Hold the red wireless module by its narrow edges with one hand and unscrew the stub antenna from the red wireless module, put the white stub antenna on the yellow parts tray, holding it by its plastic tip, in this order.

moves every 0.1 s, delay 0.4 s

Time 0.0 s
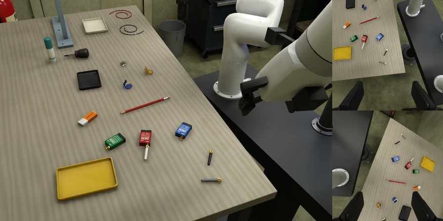C541 R522592455500592462428473436089e584574557 L550593364481592536597511523089e666548358

hold
R497505496500502499500 L497502501502500501500
R492512490499505498500 L492505503505499502500
R486522481499509496500 L486510505508498502500
R481528474498513495500 L481512507512498503500
R478534469498515494500 L477515508515498505500
R476537467498516494500 L475517508517497506500
R476537467498516494500 L473518510517497506500
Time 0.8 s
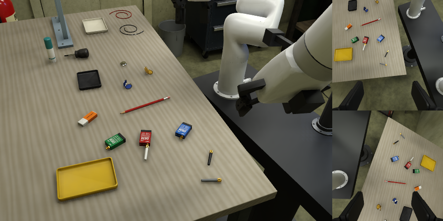C541 R519596452500592461424475441089e584571555 L547595365479589540596512525089e665548357

R476537467497516494500 L472519510518497505500
R475537467497516494500 L472518509518497505500
R475537467497516494500 L472518509518497505500
R475536466497516494500 L472517510518498505500
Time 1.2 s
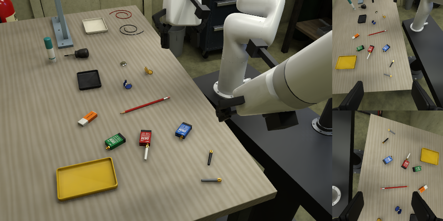C541 R510610439500592460411481458089e580561545 L537601368472577557595512530089e659547355

R475537466497516494500 L472519510519498505500
R476536467497516494500 L474516509518498505500
R477535469497515494500 L476515507516498505500
R479530473497513495500 L481511506513499504500
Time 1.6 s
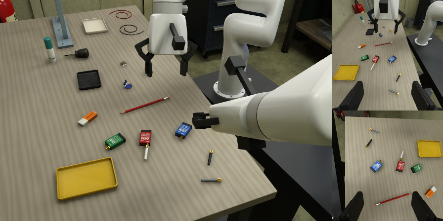C541 R501625426500590457403489479089e571551530 L526608372466560573593509536089e647546354

R484523478498510497500 L486509504510499502500
R490513487499507498500 L491504502506499502500
hold
hold
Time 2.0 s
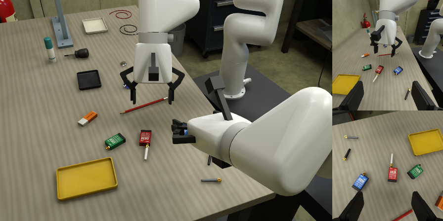C541 R492638414499589455400498498089e561546510 L517614375462541583592506539089e634547354

R501499500499500501500
hold
R500500499
L500500500
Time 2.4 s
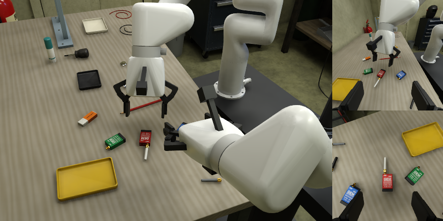C541 R489642410498589455400500505089e559546504 L515615376461536585591506540089e630548354

hold
R500502500500500500475
R500509496
R500518492500500500460
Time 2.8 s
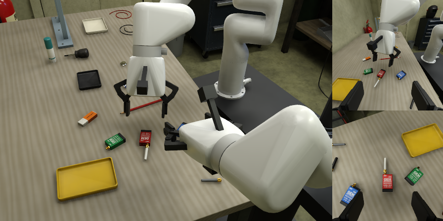C541 R489642410498589454400500505089e559546504 L515615376460536585591506540089e630548354

R500523488
R499524488500500500490
R500521489
R500516492
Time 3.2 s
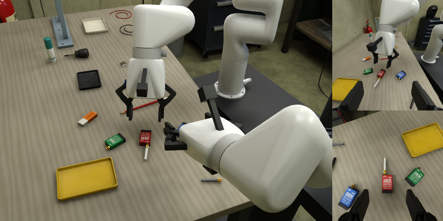C541 R490645409498589454400500504053e559546501 L515615376460536585591506540089e630548354

R499508495
hold
hold
R500499500500500500460
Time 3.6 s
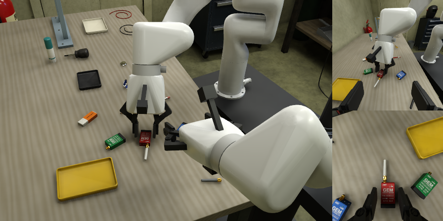C541 R489653404498589454400500504043e557547491 L515615376461536585591506540089e630548354

R500500501500500500460
R500500500500500500460
hold
R500500500
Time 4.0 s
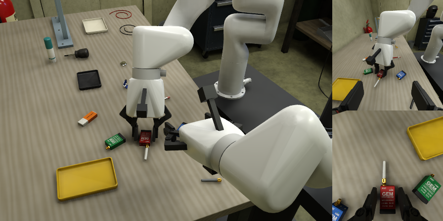C541 R489654404498589454400500504041e557547489 L515615376460536585591506540089e630548354

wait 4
R500487500499498500500 L496503502503500500489
R500473500498494500500 L491506503506500501468
R499456499497487500500 L486511505510499502500
R501452500496480499500 L482511505512499503467
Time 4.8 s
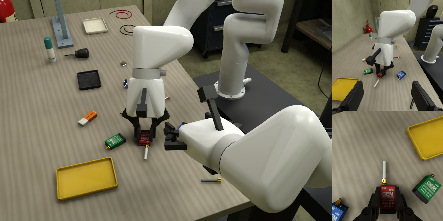C541 R489654404498589454400500504029e557547489 L515615376460536585591506540089e630548354

R501447499495476498500 L481513505513499502500
R501451501495475498500 L482512506512500503482
R501460500496479498500 L486509505510500502500
R500471500497484499500 L489507503507500502500
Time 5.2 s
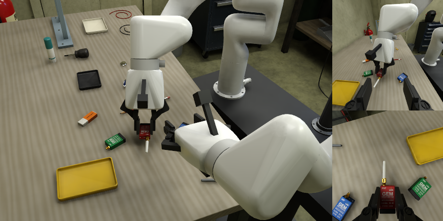C541 R490643404503588452400500492029e558546498 L511618377459527587591504541054e622550354

R501485499498491499500 L494503502504500501500
hold
hold
L500500500
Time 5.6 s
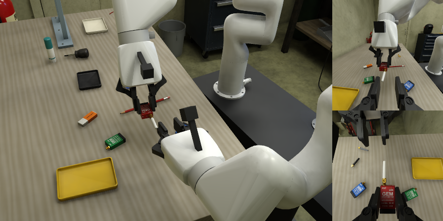C541 R490625404519584450407500464029e557546499 L504622379459513590591500541030e612555353

R500500500
L498501503500500500496
L495502510
L493502517500500500493
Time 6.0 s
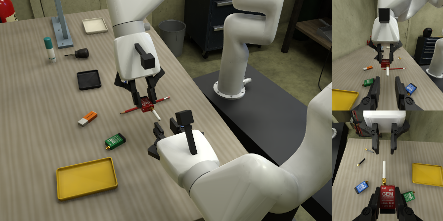C541 R490623404523584450409500459029e557546499 L503623380459511591591500541030e611555353

L492502519
L492502517
L493504516500499500497
L495502514
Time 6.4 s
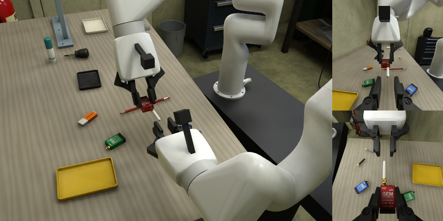C541 R490623404523584450409500459029e557546499 L502623383459511591591500541023e610556354

L497501506500500500500
hold
hold
L501500500500500500487
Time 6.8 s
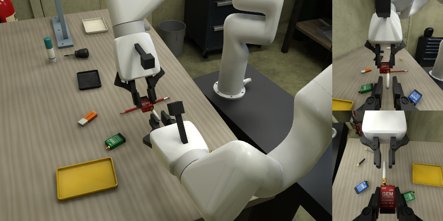C541 R490623404523584450409500459029e557546499 L499624390459510590591500541020e609556356

hold
hold
L500500500500500500497
hold
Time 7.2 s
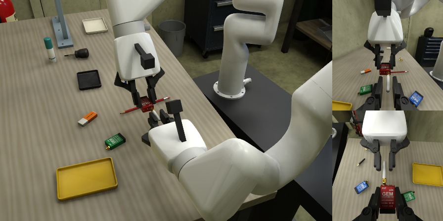C541 R490623404523584450409500459029e557546499 L498624389459511590591500541011e608557356

hold
hold
hold
L500500500509498480500
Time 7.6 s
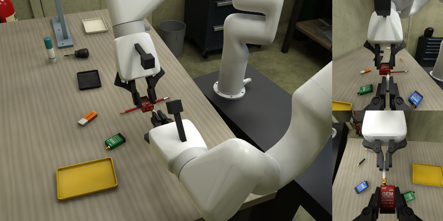C541 R490623404523584450409500459029e557546499 L499625389459511590591500542006e608557356

L500500500518495459500
L500500500524494447500
L500499500524494447500
L499500500524494446500
L500500500524494446500e500500502
L500500500524494446500
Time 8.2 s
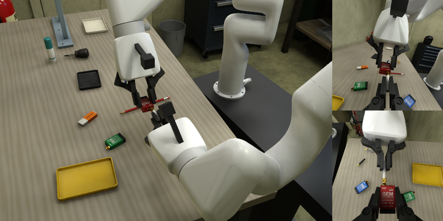C541 R490623404523584450409500459029e557546499 L499625389459511590583463542006e609557355

R501500500 L500500500524493446500
L499500500523493446500
L500500500524494446500
L499501499524494447500
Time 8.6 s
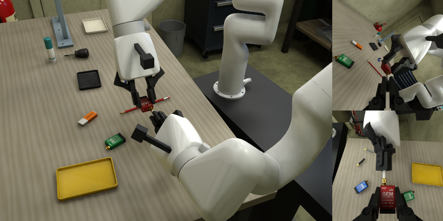C541 R490623404522584450409500459029e557546499 L499624390459510591530408524006e608557355

L500501499524494447500
L500501500523494447500
L500501500523494447500
L499501500523494447500e500500502
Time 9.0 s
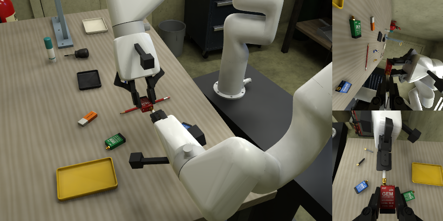C541 R490623404522584450409500459029e557546499 L499624390459510591458410491006e608557355

L500501500524493446500e500500503
L500501500524493445500
L500501500524494445500
L500501500524494447500
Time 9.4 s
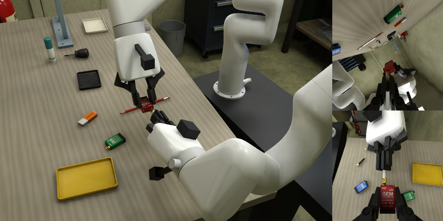C541 R490623404522584450409500459029e557546499 L499624390459510591413467464006e609557354

L501501500524494447500
L501501500524494446500
L501501499523494447500
L501501499524494447500
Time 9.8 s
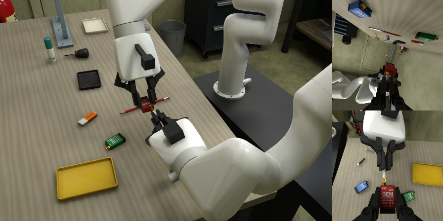C541 R490623404522584450409500458029e557546499 L498624389459510591421546459006e609557354

L501501499524494447500
L501501499524494447500
L501500499522495450500
L501500500515497467500e499500503
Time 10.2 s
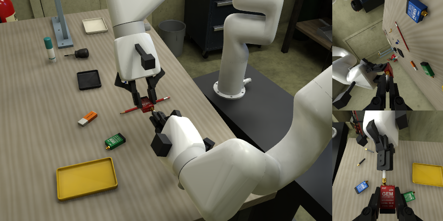C541 R490623404523584450409500458029e557546499 L499624389458511590479595479006e609556354

L500500500
L500500500501500497500
hold
L501500500
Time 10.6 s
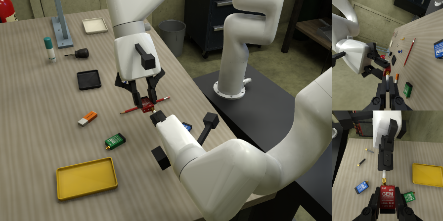C541 R490623403523583450409500458029e557546499 L499624389458510590546588511006e609556353

hold
L501500500500500501509
hold
hold
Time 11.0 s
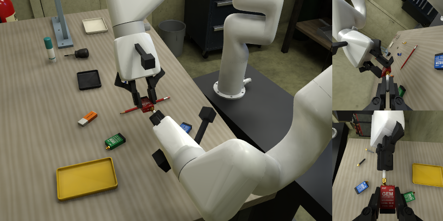C541 R490623404523583450409500458029e557546499 L499624389459511590552585514006e609556354

hold
L500499500495502512500
L500500500486504532500
L500500500478505548500
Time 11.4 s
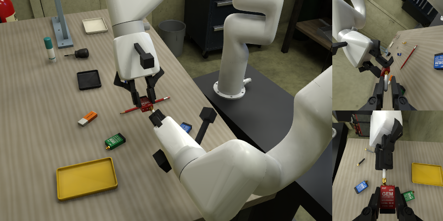C541 R490622404522583450409500459029e557546499 L499625389458510590551585514015e609556354

L500500500475506554500
L500499501475506555500
L499500500475507556500
L500501500475507556500
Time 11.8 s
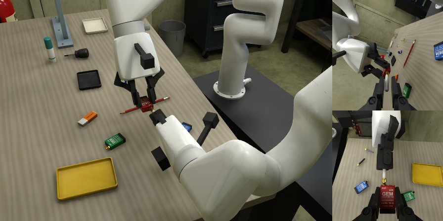C541 R490623404523584450409500459029e557546499 L499625389459510590518598497015e609556354

L500500500476506555500
L500500500476506555500
L500500500475506555500e500500504
L499500499475506556500
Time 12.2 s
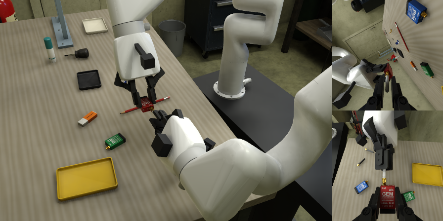C541 R490623404523584450409500459029e557546499 L499624389459511591445576466015e609556354

L501500501476506555500
R500501500 L500500501476506555500
L500500500475506556500
L500500500475506555500
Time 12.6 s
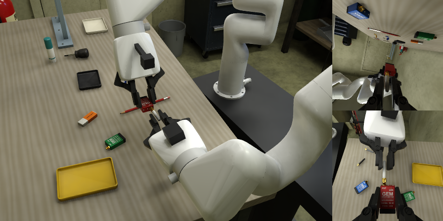C541 R490623404523584450409500459029e557546499 L499624389459510590409504458015e609556355

L500500500475506555500
L500500500475507555500
L500499500475507556500
L500500500475506555500e499500504
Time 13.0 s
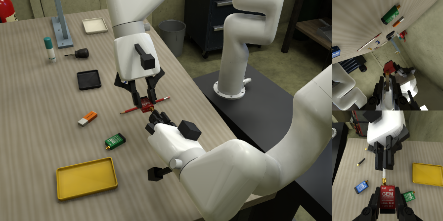C541 R490623404523584450409500459029e557546499 L499624389458510590433429477015e609557354

L500500501476506555500
L500500501475506556500
L500501499475506555500
L500500499476506554500
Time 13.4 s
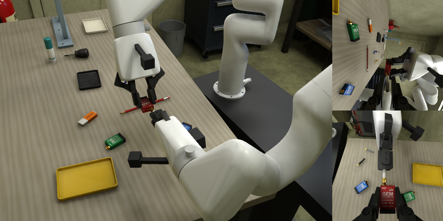C541 R490623404523584450409500459029e557546499 L499624389459510590501401512015e609557355

L500499501476507555500
L500500500476506555500
L500500500475506555500
L500500500480505544500
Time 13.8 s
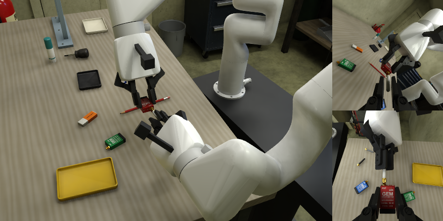C541 R490623404523584450409500459029e557546499 L499624389459510590569438538015e609556355

L500500500489503523500
L500500500497501507500
hold
L500500500500500500492
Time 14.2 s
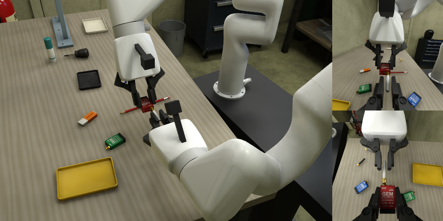C541 R490623404523584450409500459029e557546499 L499624389459510590591512540015e609556355

hold
hold
hold
L500500500506499488497
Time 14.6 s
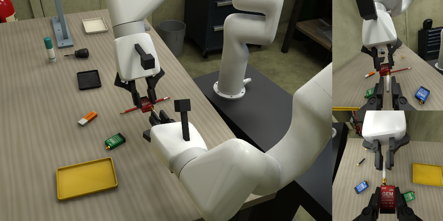C541 R490623404523584450409500459029e557546499 L499624389459510590590519539015e609557355

L500500500514496468500e499500503
L500500500522494452500
L500500500524493446500
L499500500525494444500
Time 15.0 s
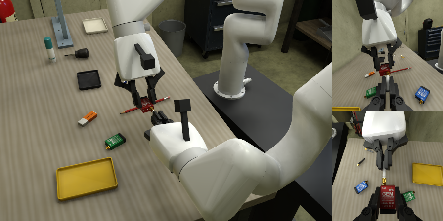C541 R490623404523583450409500459029e557546499 L499624389459510591591514540006e608557355

L500500500525494445500
L500500500525494444500
R501500500 L501500500524494445500
L500499500525494444500
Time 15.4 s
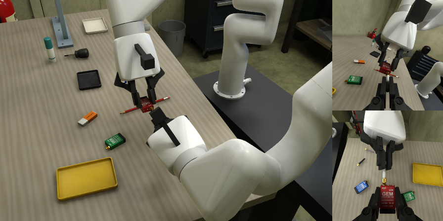C541 R490623404523584450409500459029e557546499 L499624389459510590571442539006e608557356

L500500501525493444500
L500500500525493444500
L500500500524494445500e499500502
L500500500524494446500
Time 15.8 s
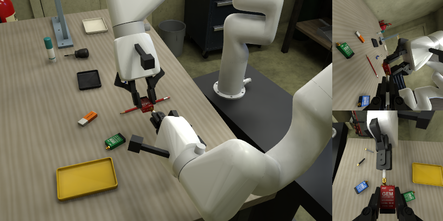C541 R490623404522584450409500459029e557546499 L499624389459510591505401514006e609557355

L499500501525494445500
L500500500525493444500
L500500500525494444500
L500500500525494445500
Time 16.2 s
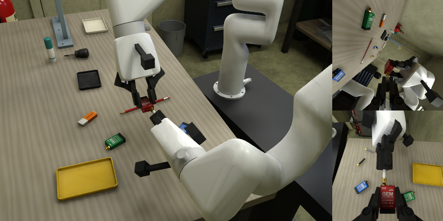C541 R490623404522584450409500459029e557546499 L499624389459511590436426480006e609556355

L499501500525494445500
L500500500524494445500
L500500500524494445500
L500500500525493444500e500500502
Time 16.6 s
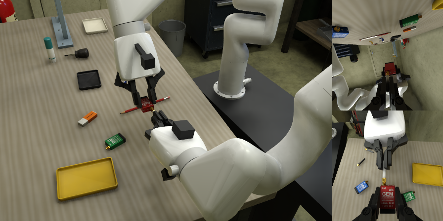C541 R490623404522584450409500459029e557546499 L499624389459510591409500459006e609556354

L500500499525493445500e500500502
L500500499525494445500e500500501
L500500498525494444500
L500500499524494445500
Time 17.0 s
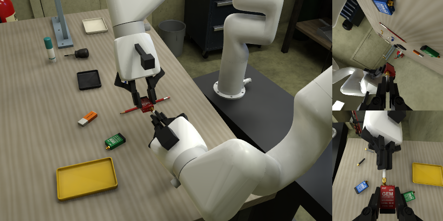C541 R490623404522584450409500459029e557546499 L499624389459510590443574465006e609556354

L500500499524494445500
L500500499520495456500
L500500499511497477500
hold
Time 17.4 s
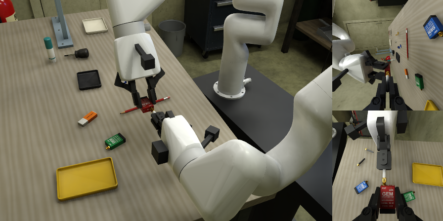C541 R490623404522584450409500459029e557546499 L499624389459511591514599495006e609556354

hold
hold
L500500499500500500509
hold
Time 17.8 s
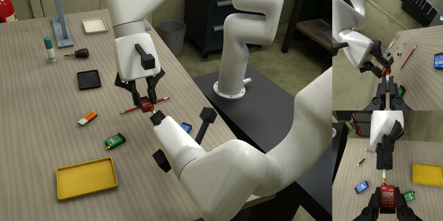C541 R490623404523584450409500459029e557546499 L499624389459510591551585514006e609556353

hold
hold
L500500501495501512500
L500500501486504532500
L500500501478506548500
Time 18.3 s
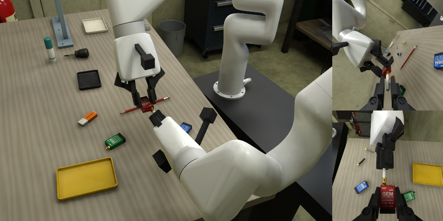C541 R490623404523584450409500459029e557546499 L499624388459510590551585514015e609556353

L500500500475506554500
L500500500475506556500
L500500500476506556500e499500504
L500500500476506554500
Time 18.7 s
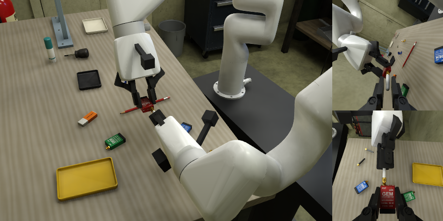C541 R490623404523584450409500459029e557546499 L499624389459510591527596501015e609556353

L501500501475506555500
L500499500475506555500
L500501500475507556500
L500500500476507555500
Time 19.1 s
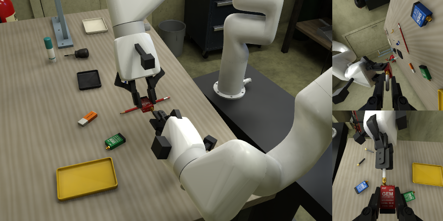C541 R490623404523584450409500459029e557546499 L499624388458510590453583469015e609556354

L500500500475506555500
L500499501475506556500
L500500500475506555500
L500501500476506555500
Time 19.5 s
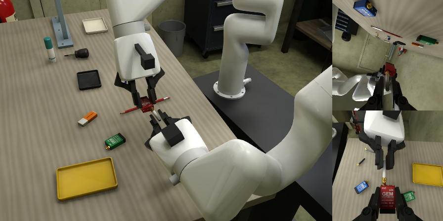C541 R490623404523584450409500459029e557546499 L499624389459510591411515458015e609557354

L500500499475506555500e499500504
L500500500475506556500
L500500501475507556500
L500500500475507555500
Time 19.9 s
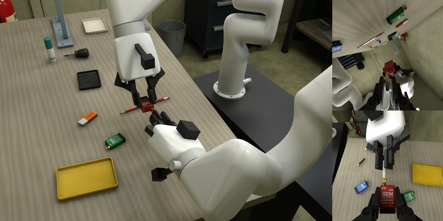C541 R490623404523584450409500459029e557546499 L499624389459511590427437474015e609556354

L500500500476506555500
L500499501476506555500
L500501500475506555500
L500500500475506556500
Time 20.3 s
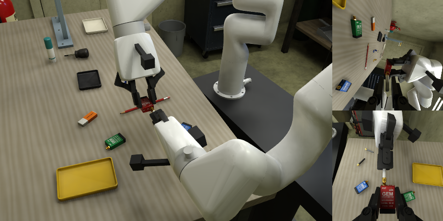C541 R490623404523584450409500459029e557546499 L499625389459510591492401508015e609557355

L500499500475506555500
L500501500475506555500
L500500500475507556500e499501504
L500500501481506544500
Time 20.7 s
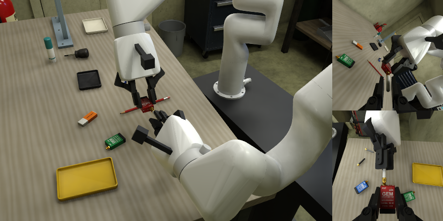C541 R490623404523584450409500459029e557546499 L499624389458511590562430537015e609556355

L500500500489503524500
hold
hold
L500501500500500499492
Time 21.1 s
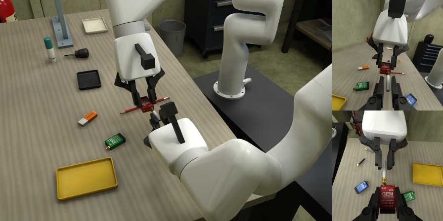C541 R490623404523584450409500459029e557546499 L499624389459510590591505541015e608557356

hold
hold
L500500500501500500497
hold
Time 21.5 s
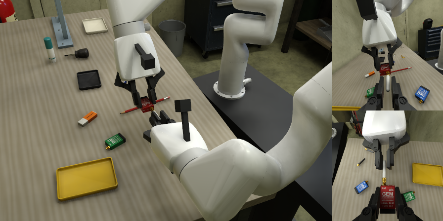C541 R490623404523584450409500459029e557546499 L499624389459511590590519539014e609556356

L500500500500500500500
L500500500505499489500
L500500500514496469500
L500500500521494452500
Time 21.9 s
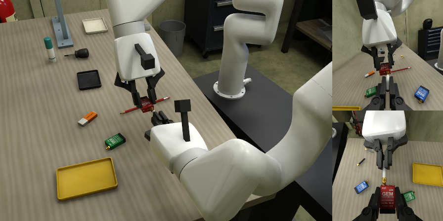C541 R490623404522584450409500459029e557546499 L499624389459510591590518539006e608557356

L500499500524494445500
L499500500525494444500
L500500500525494445500
L500500500525493445500
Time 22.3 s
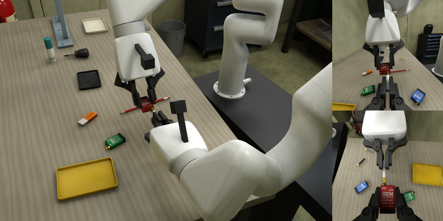C541 R490623404523584450409500459029e557546499 L499625389459510590590490542006e609556356

L500500500524493445500
L500500500525493444500e500500502
L500500500525494445500
L500500500525494445500
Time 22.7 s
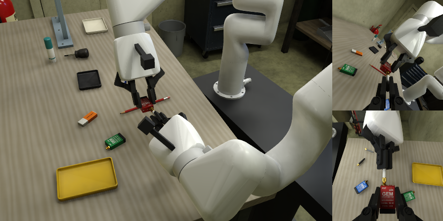C541 R490623404522584450409500459029e557546499 L499624389459510591550420532006e609557355

L499500500525494444500
L500500500524494445500
L500500500524494445500
L500500500524493445500
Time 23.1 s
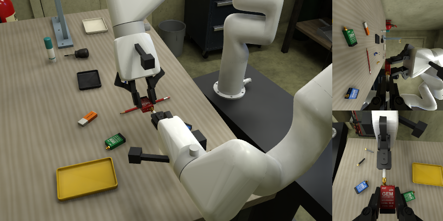C541 R490623404522584450409500459029e557546499 L499624389459510591477403500006e609557355

L500500500525493444500
L500500500525493445500
L499500500525494445500e499501502
L500500500525494445500
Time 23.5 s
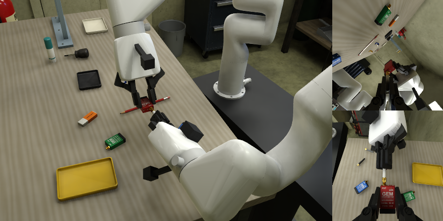C541 R490623404522584450409500459029e557546499 L499624389459511591419450469006e609556354

L500500500525494445500
L500500499524494445500
L500500499525494444500
L500500499524494445500
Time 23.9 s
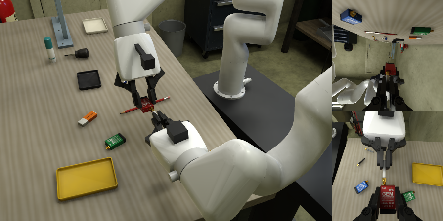C541 R490623404522584450409500459029e557546499 L499624389459510590415531458006e609556354

L501500499525493445500
L500500499524493445500
L500500499525494445500
L500500499520495457500
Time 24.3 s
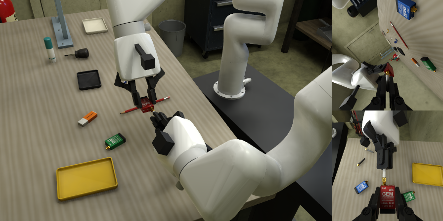C541 R490623404522584450409500459029e557546499 L499624389459510591467591475006e609556353

L500500499511497476500
hold
hold
hold
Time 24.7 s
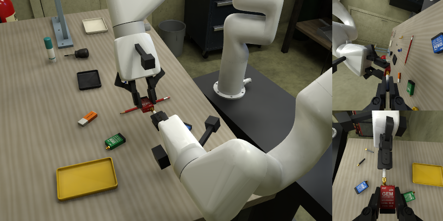C541 R490623404523583450409500459029e557546499 L499624389459510591541591508006e609556353

L500500499500500501509
hold
hold
hold
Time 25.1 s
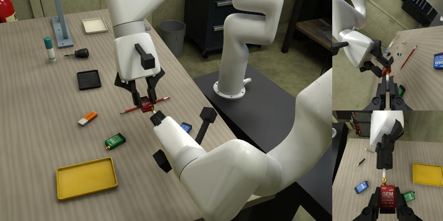C541 R490623404523583450409500459029e557546499 L499624389459511590551585514006e609556353

L501501501498501503500
L501500501491503521500e499500504
L500500500482505541500
L500500501477506553500
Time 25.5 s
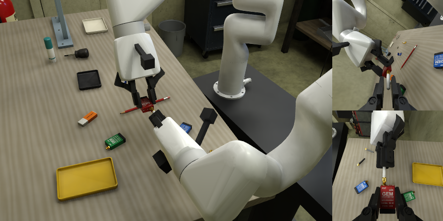C541 R490623404523584450409500459029e557546499 L499624388458510590551585514015e609556353

L499500500475506555500
L500500501476506555500
L500499501476506555500
L500500500475506555500
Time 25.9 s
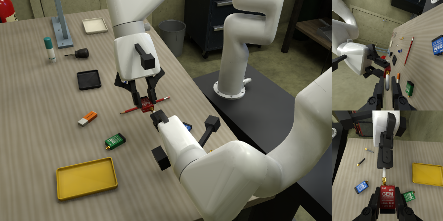C541 R490623404523584450409500459029e557546499 L499624388459510591508599492015e609556354

L500500500475506555500
L500500500475506555500
L500501500476506555500e499500504
L500500500476506555500
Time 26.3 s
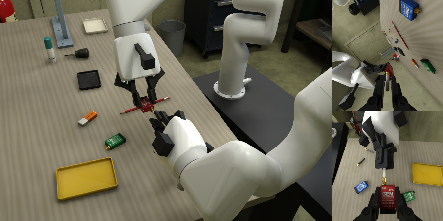C541 R490623404523584450409500459029e557546499 L499624388459510590438570464015e609556354

L500500501475507556500
L500500501475506555500
L500500500475506556500
L500500500475506555500
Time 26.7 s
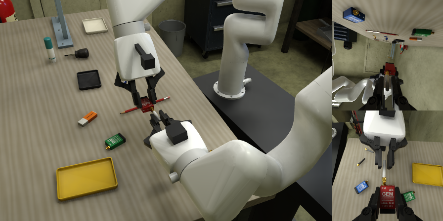C541 R490623404523584450409500459029e557546499 L499624388458510590409494459015e609556354

L500500500475506555500
L500500501475507556500
L500500501476507555500
L499500500476506555500
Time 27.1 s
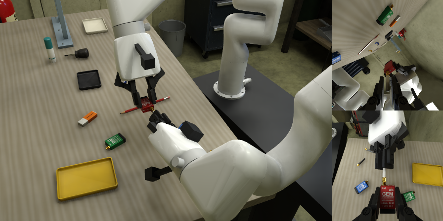C541 R490623404523584450409500459029e557546499 L499624388458510590440422481015e609556354

L500500500475506555500e500500504
L500500500475506556500
L500500500475506555500
L500500500476506555500
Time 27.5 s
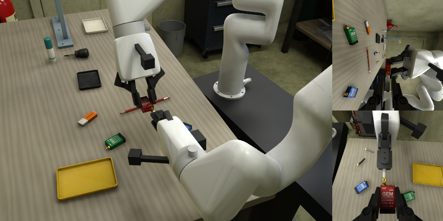C541 R490623404523584450409500459029e557546499 L499624389459510591510402516015e609557354

L500500500475507555500
L500500500475507555500
L499500500477506552500
L500500500485504535500
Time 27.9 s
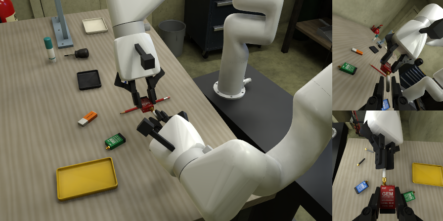C541 R490623404523584450409500459029e557546499 L499624389458510590574446540015e609556355

hold
L500500500499500502500
L500500500500500500492
hold
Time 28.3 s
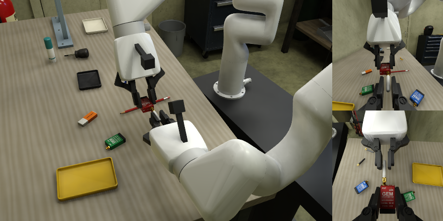C541 R490623404523584450409500459029e557546499 L499624389459510591591516539015e608557355

hold
hold
L500500500500500500497
hold
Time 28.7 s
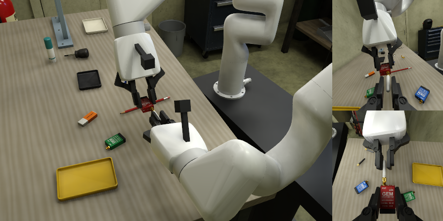C541 R490623404523584450409500459029e557546499 L499624389459510591590519539007e608557355

L500500500501499496500
L500500500509497479500
L500500500518495459500
L500500500524494447500e499501502
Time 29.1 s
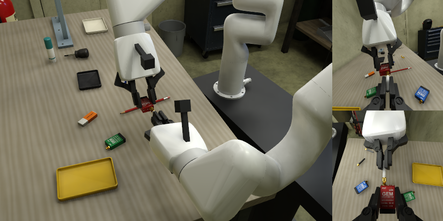C541 R490623404522584450409500459029e557546499 L499624389459510591590519539006e608557355

L500500500525494445500
L500500500525493445500
L500500500524493445500
L500500500524494445500
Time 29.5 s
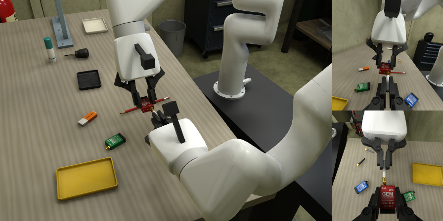C541 R490623404523584450409500459029e557546499 L499624389459510591585469542006e609556355

L500500500525494444500
L500500500525494444500
L500500500525493444500
L499500500525493444500
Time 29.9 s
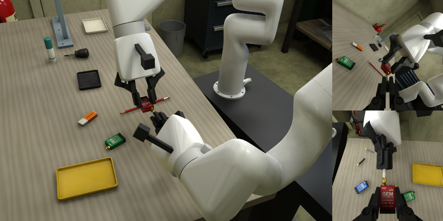C541 R490623404523584450409500459029e557546499 L499624389459511590533409526006e609556355

L500500500525494445500e499500502
L500500500525494446500
L500500500525494445500
L500500500524494444500
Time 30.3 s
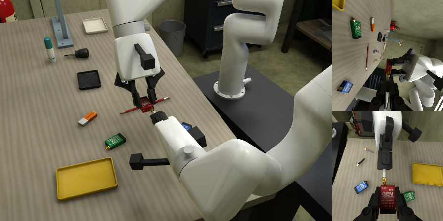C541 R490623404522584450409500459029e557546499 L499624389459511590458410491006e609556354

L500500500524494445500
L500500500525493444500
L500500500525493444500
L500500499524494445500
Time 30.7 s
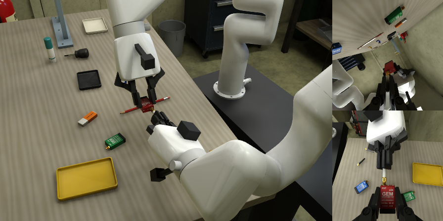C541 R490623404522584450409500459029e557546499 L499624389459510591412469464006e609557354

L500500499524494446500
L500500499525494444500
L500500499525493445500e499500502
L500500498525493445500
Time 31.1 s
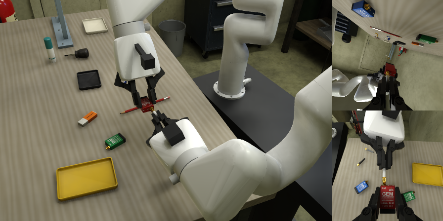C541 R490623404523584450409500459029e557546499 L499624389459511590423550459006e609556354

L501500499525493445500
L500500498525494445500
L500500499523494448500
L500500499515496466500
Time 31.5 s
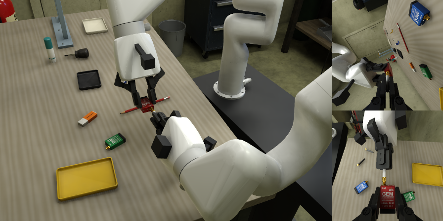C541 R490623404523584450409500459029e557546499 L499624389459510590486597482006e609556354

hold
hold
hold
L500500499500500500509
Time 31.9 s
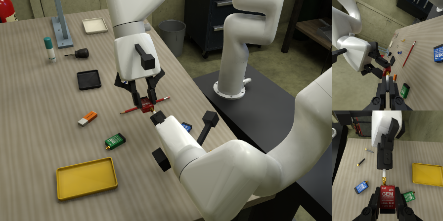C541 R490623404523583450409500459029e557546499 L499624389459511590549586512006e609556353

hold
hold
hold
L500500501499501504500
L500500500491503521500
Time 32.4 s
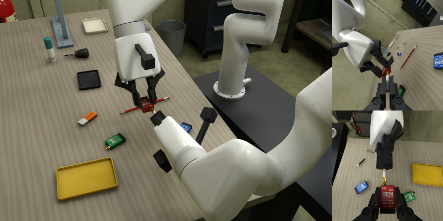C541 R490623404523584450409500459029e557546499 L499624388458511590551585514010e609556353

L500500500482505541500
L500499500476506553500
L500500501475506555500
L500500500475506555500e500500504
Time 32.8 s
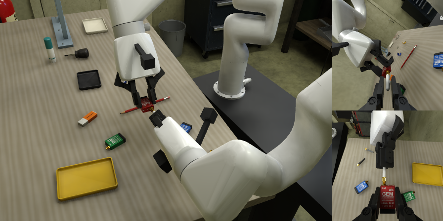C541 R490623404523584450409500459029e557546499 L499624388459510591548587512015e609556353

L500501501475506556500
L500500501475507556500
L500500500475507555500
L500500499476506555500
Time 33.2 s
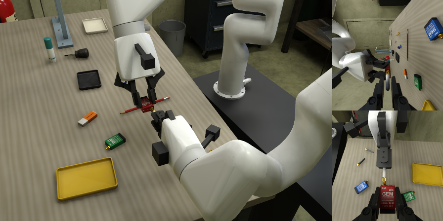C541 R490623404523584450409500459029e557546499 L499624388459511590481596480015e609556353

L500500500476506556500
L500500501476506555500
L500500501475506555500
L500500500475506556500
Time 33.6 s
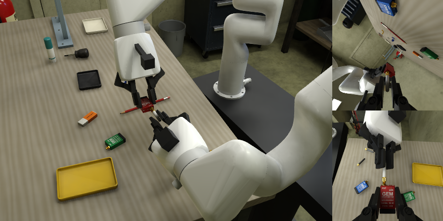C541 R490623404523584450409500459029e557546499 L499624388459511590421544459015e609556354

L500500500475507556500e499500504
L500500500475506555500
L500499500475506555500
L500500500476506554500
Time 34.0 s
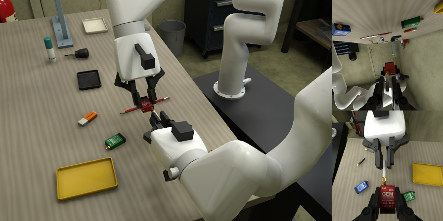C541 R490623404523584450409500459029e557546499 L499624388458510590414463464015e609556354

L500501500475507555500
L500500501475507556500
L500499500475506555500
L500500500476506555500
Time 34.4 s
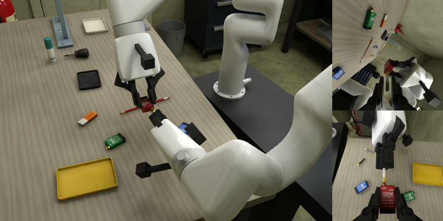C541 R490623404523584450409500459029e557546499 L499624388458510590464407494015e609556355

L500500500476506555500
L500501500476506555500
L500500500475506555500e499500504
L500500500475507555500
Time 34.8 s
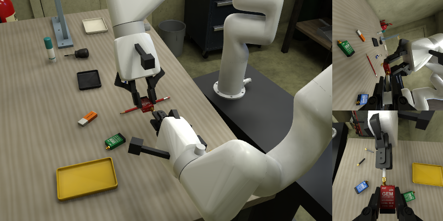C541 R490623404523584450409500459029e557546499 L499624388458511590538412528015e609556355

L500500501477506552500
L500500499485504534500
L500500500494502514500
hold
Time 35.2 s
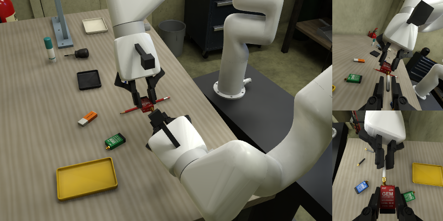C541 R490623404523584450409500459029e557546499 L499624389458510590587475543015e609556356

L500500500500500500491
hold
hold
hold
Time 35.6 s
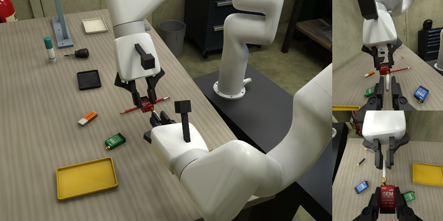C541 R490623404523584450409500459029e557546499 L499624389459510591590519539015e608557355

L500500500501499497500
L500500500509497479497
L500500500518495459500
L500500500524494447500
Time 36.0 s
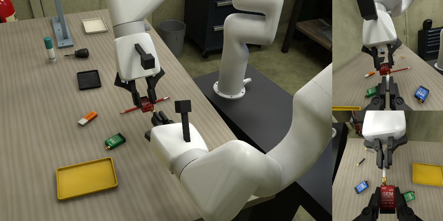C541 R490623404523584450409500459029e557546499 L499624389459510591590518539006e609557356

L500500500525494445500
L500500500525494445500
L500500500525494444500
L500500500525494445500e499500502
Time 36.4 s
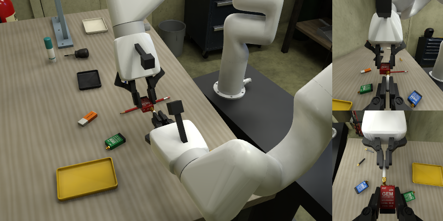C541 R490623404523583450409500459029e557546499 L499624389459511590588479543006e609556355

L500500500524494445500
L500500500525494444500
L500500500524494445500
L500500500525493445500
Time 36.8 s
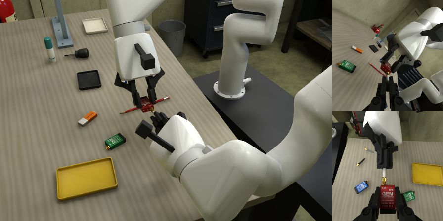C541 R490623404522584450409500459029e557546499 L499624389459510591542414529006e609556355

L500500500524494445500
L500500500525494444500
L500500499525494445500
L500500499525493444500
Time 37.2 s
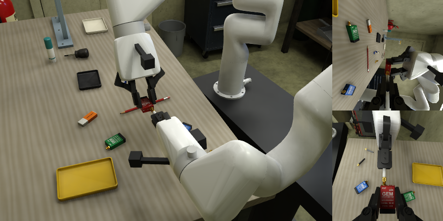C541 R490623404522584450409500459029e557546499 L499624389459510591468405496006e609556355

L500500499524494445500
L500500498524494445500e500500502
L500500498525493444500
L501500499525493444500
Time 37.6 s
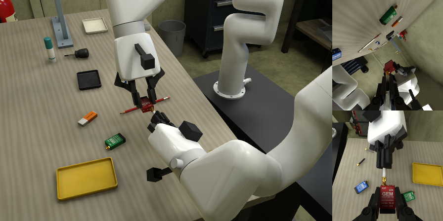C541 R490623404523584450409500459029e557546499 L499624388459510590415460466006e609556354

L500500498523494448500
L500500499515496467500
L500500500507498485500
hold
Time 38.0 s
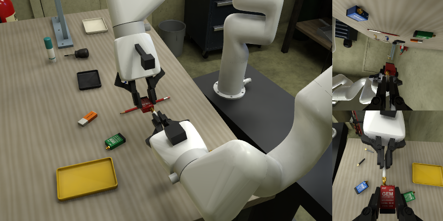C541 R490623404523584450409500459029e557546499 L499624388459511590419541458006e609556354

hold
hold
L502499495495502511500
L503499490490503523500
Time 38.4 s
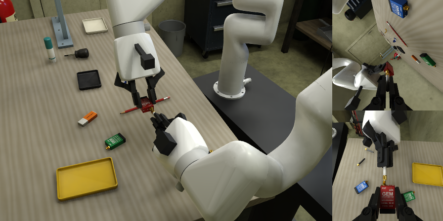C541 R490623404523584450409500459029e557546499 L499624388458511590445576466006e609556354

L500500484483503536500
L494503485477504543500
L484506488472504548500
L476509490470504549500
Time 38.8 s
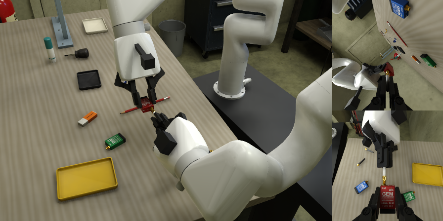C541 R490623404523584450409500459029e557546499 L500624387459511591438569464006e610556353

L473511492469505549500e487508506
R500501500 L472510493468505549500
R500506500501503500500 L472510492467506548500
R500513500502507500500 L472511492466507547500
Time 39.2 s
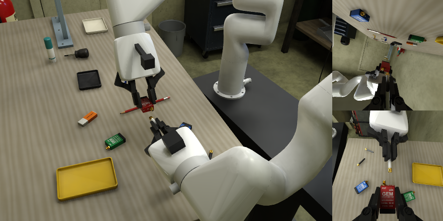C541 R490623404523584450409500459029e557546499 L496626381456515589412509454006e607558352

R500521500503511500500 L472510492465508545500
R499526500503514501500 L472510492464509544500
R499532500503517501500 L472510492463511544500
R499535500503518501500 L472511491463512543500e486513507
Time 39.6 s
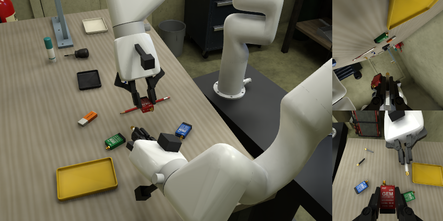C541 R490624404521584450408500461029e557546499 L485630378451523584428436475006e602561354

R499536501504518501500 L472510492463513542500e486514508
R499535500504517502500 L473510493463514541500e486514508
R500531500503513501500 L474512492461515540500
R500526500502509501500 L475514492461516539500
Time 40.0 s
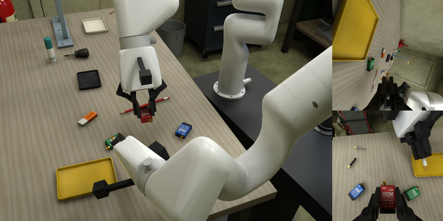C541 R490635404511586450402501480029e558546498 L474634375446532578479405524006e596566356

R499519501501505501500 L478516493461517538500
R500513500501503501500 L482519494464517534500
R500509500 L487518495470514527500
R500507500 L491513496479511519500
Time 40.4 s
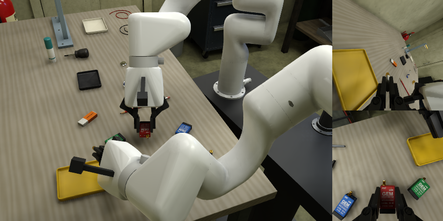C541 R489648404501588453400501500029e557547493 L463638371441539571536435567006e590572358

R501505500 L496507498488506511500
hold
L500500500
hold
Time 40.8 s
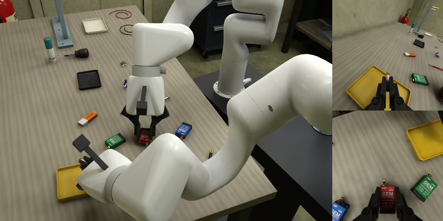C541 R489653404498589454400500504029e557547490 L457645369438545565568491572006e586577359

hold
hold
L500503500
L500508500
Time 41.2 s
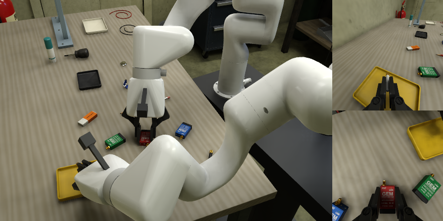C541 R489654404498589454400500504029e557547490 L456646369437545564571500570006e586578359

L500512500
L500511500
L500509500
L500509500
hold
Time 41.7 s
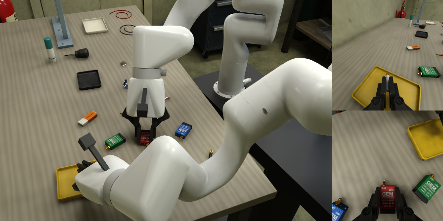C541 R489654404498589454400500504029e557547490 L456648369437545564571500570006e585579359

L500503499
hold
hold
L500501500500500500508
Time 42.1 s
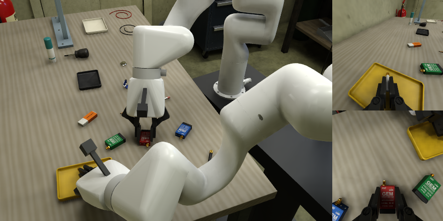C541 R489654404498589454400500504029e557547490 L456652369437545564571500570006e584580359

L500500501
hold
hold
R500500500500500500519
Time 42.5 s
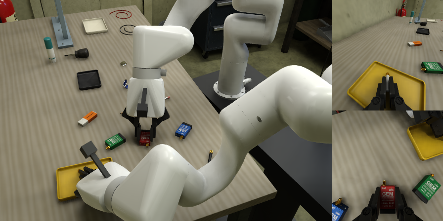C541 R489654404498589454400500504029e557547490 L456652369437545564571500570007e584580359

hold
hold
hold
L501498499500500500512
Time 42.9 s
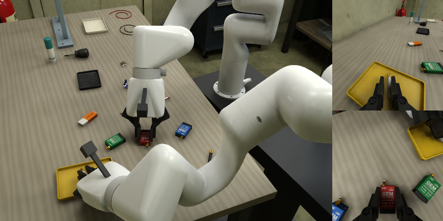C541 R489654404498589454400500504029e557547490 L456652369437545564571500570014e584580359

L502490498499500499500
R500499501 L504479496498500498523e507489505
R500492504 L507469492493500493500
R500484508500500500506 L511467489488500488509
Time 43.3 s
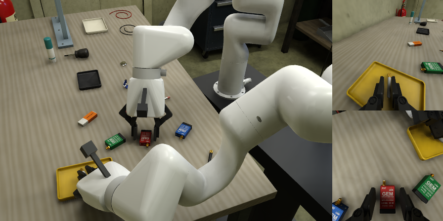C541 R489654404498589454400500504048e557547490 L456652369437545564571500570014e584580359

R500473514 L513468486484500485500
R501466518500500500510 L513472486483501484505
R500462520e508500544 L511478488486500486500
R501465518 L507483492490500490500
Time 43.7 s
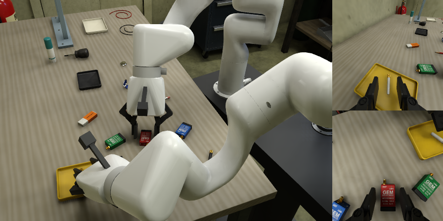C541 R489651405498589454400500504048e557547493 L459642366441555559571500570045e589574362

R501471515 L505493495494500494500
R500479510
R501489505
hold
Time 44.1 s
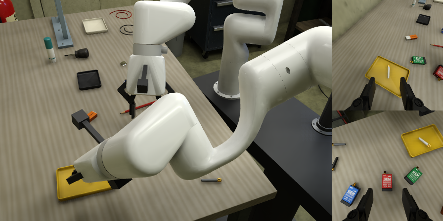C541 R490637413497589454400499504058e560546509 L463633361453575547571500571050e592571364

hold
R499500500
R499500500500500500503 L500500500
R500500500500500500503
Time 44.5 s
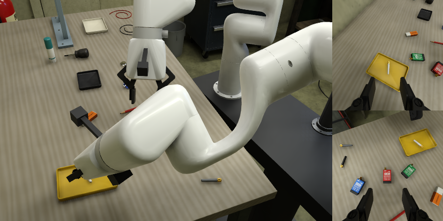C541 R490632415498589454400499504058e562547514 L463632361455577546571500570050e591571365

hold
hold
hold
hold
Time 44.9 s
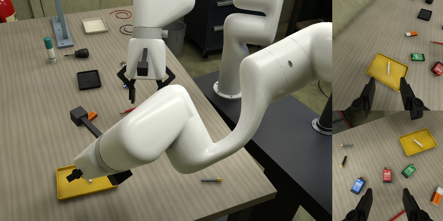C541 R490632415498589454400499504061e562547514 L463632361455577546571500570050e591571365

hold
hold
hold
hold
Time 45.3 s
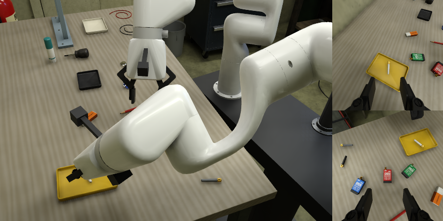C541 R490632415498589454400500504061e562547514 L463632361455577546571500570050e591571365

hold
hold
hold
hold
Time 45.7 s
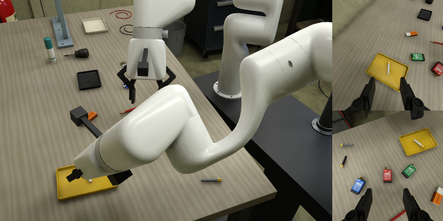C541 R490632415498589454400500504061e562547514 L463632361455577546571500570050e591571365

done
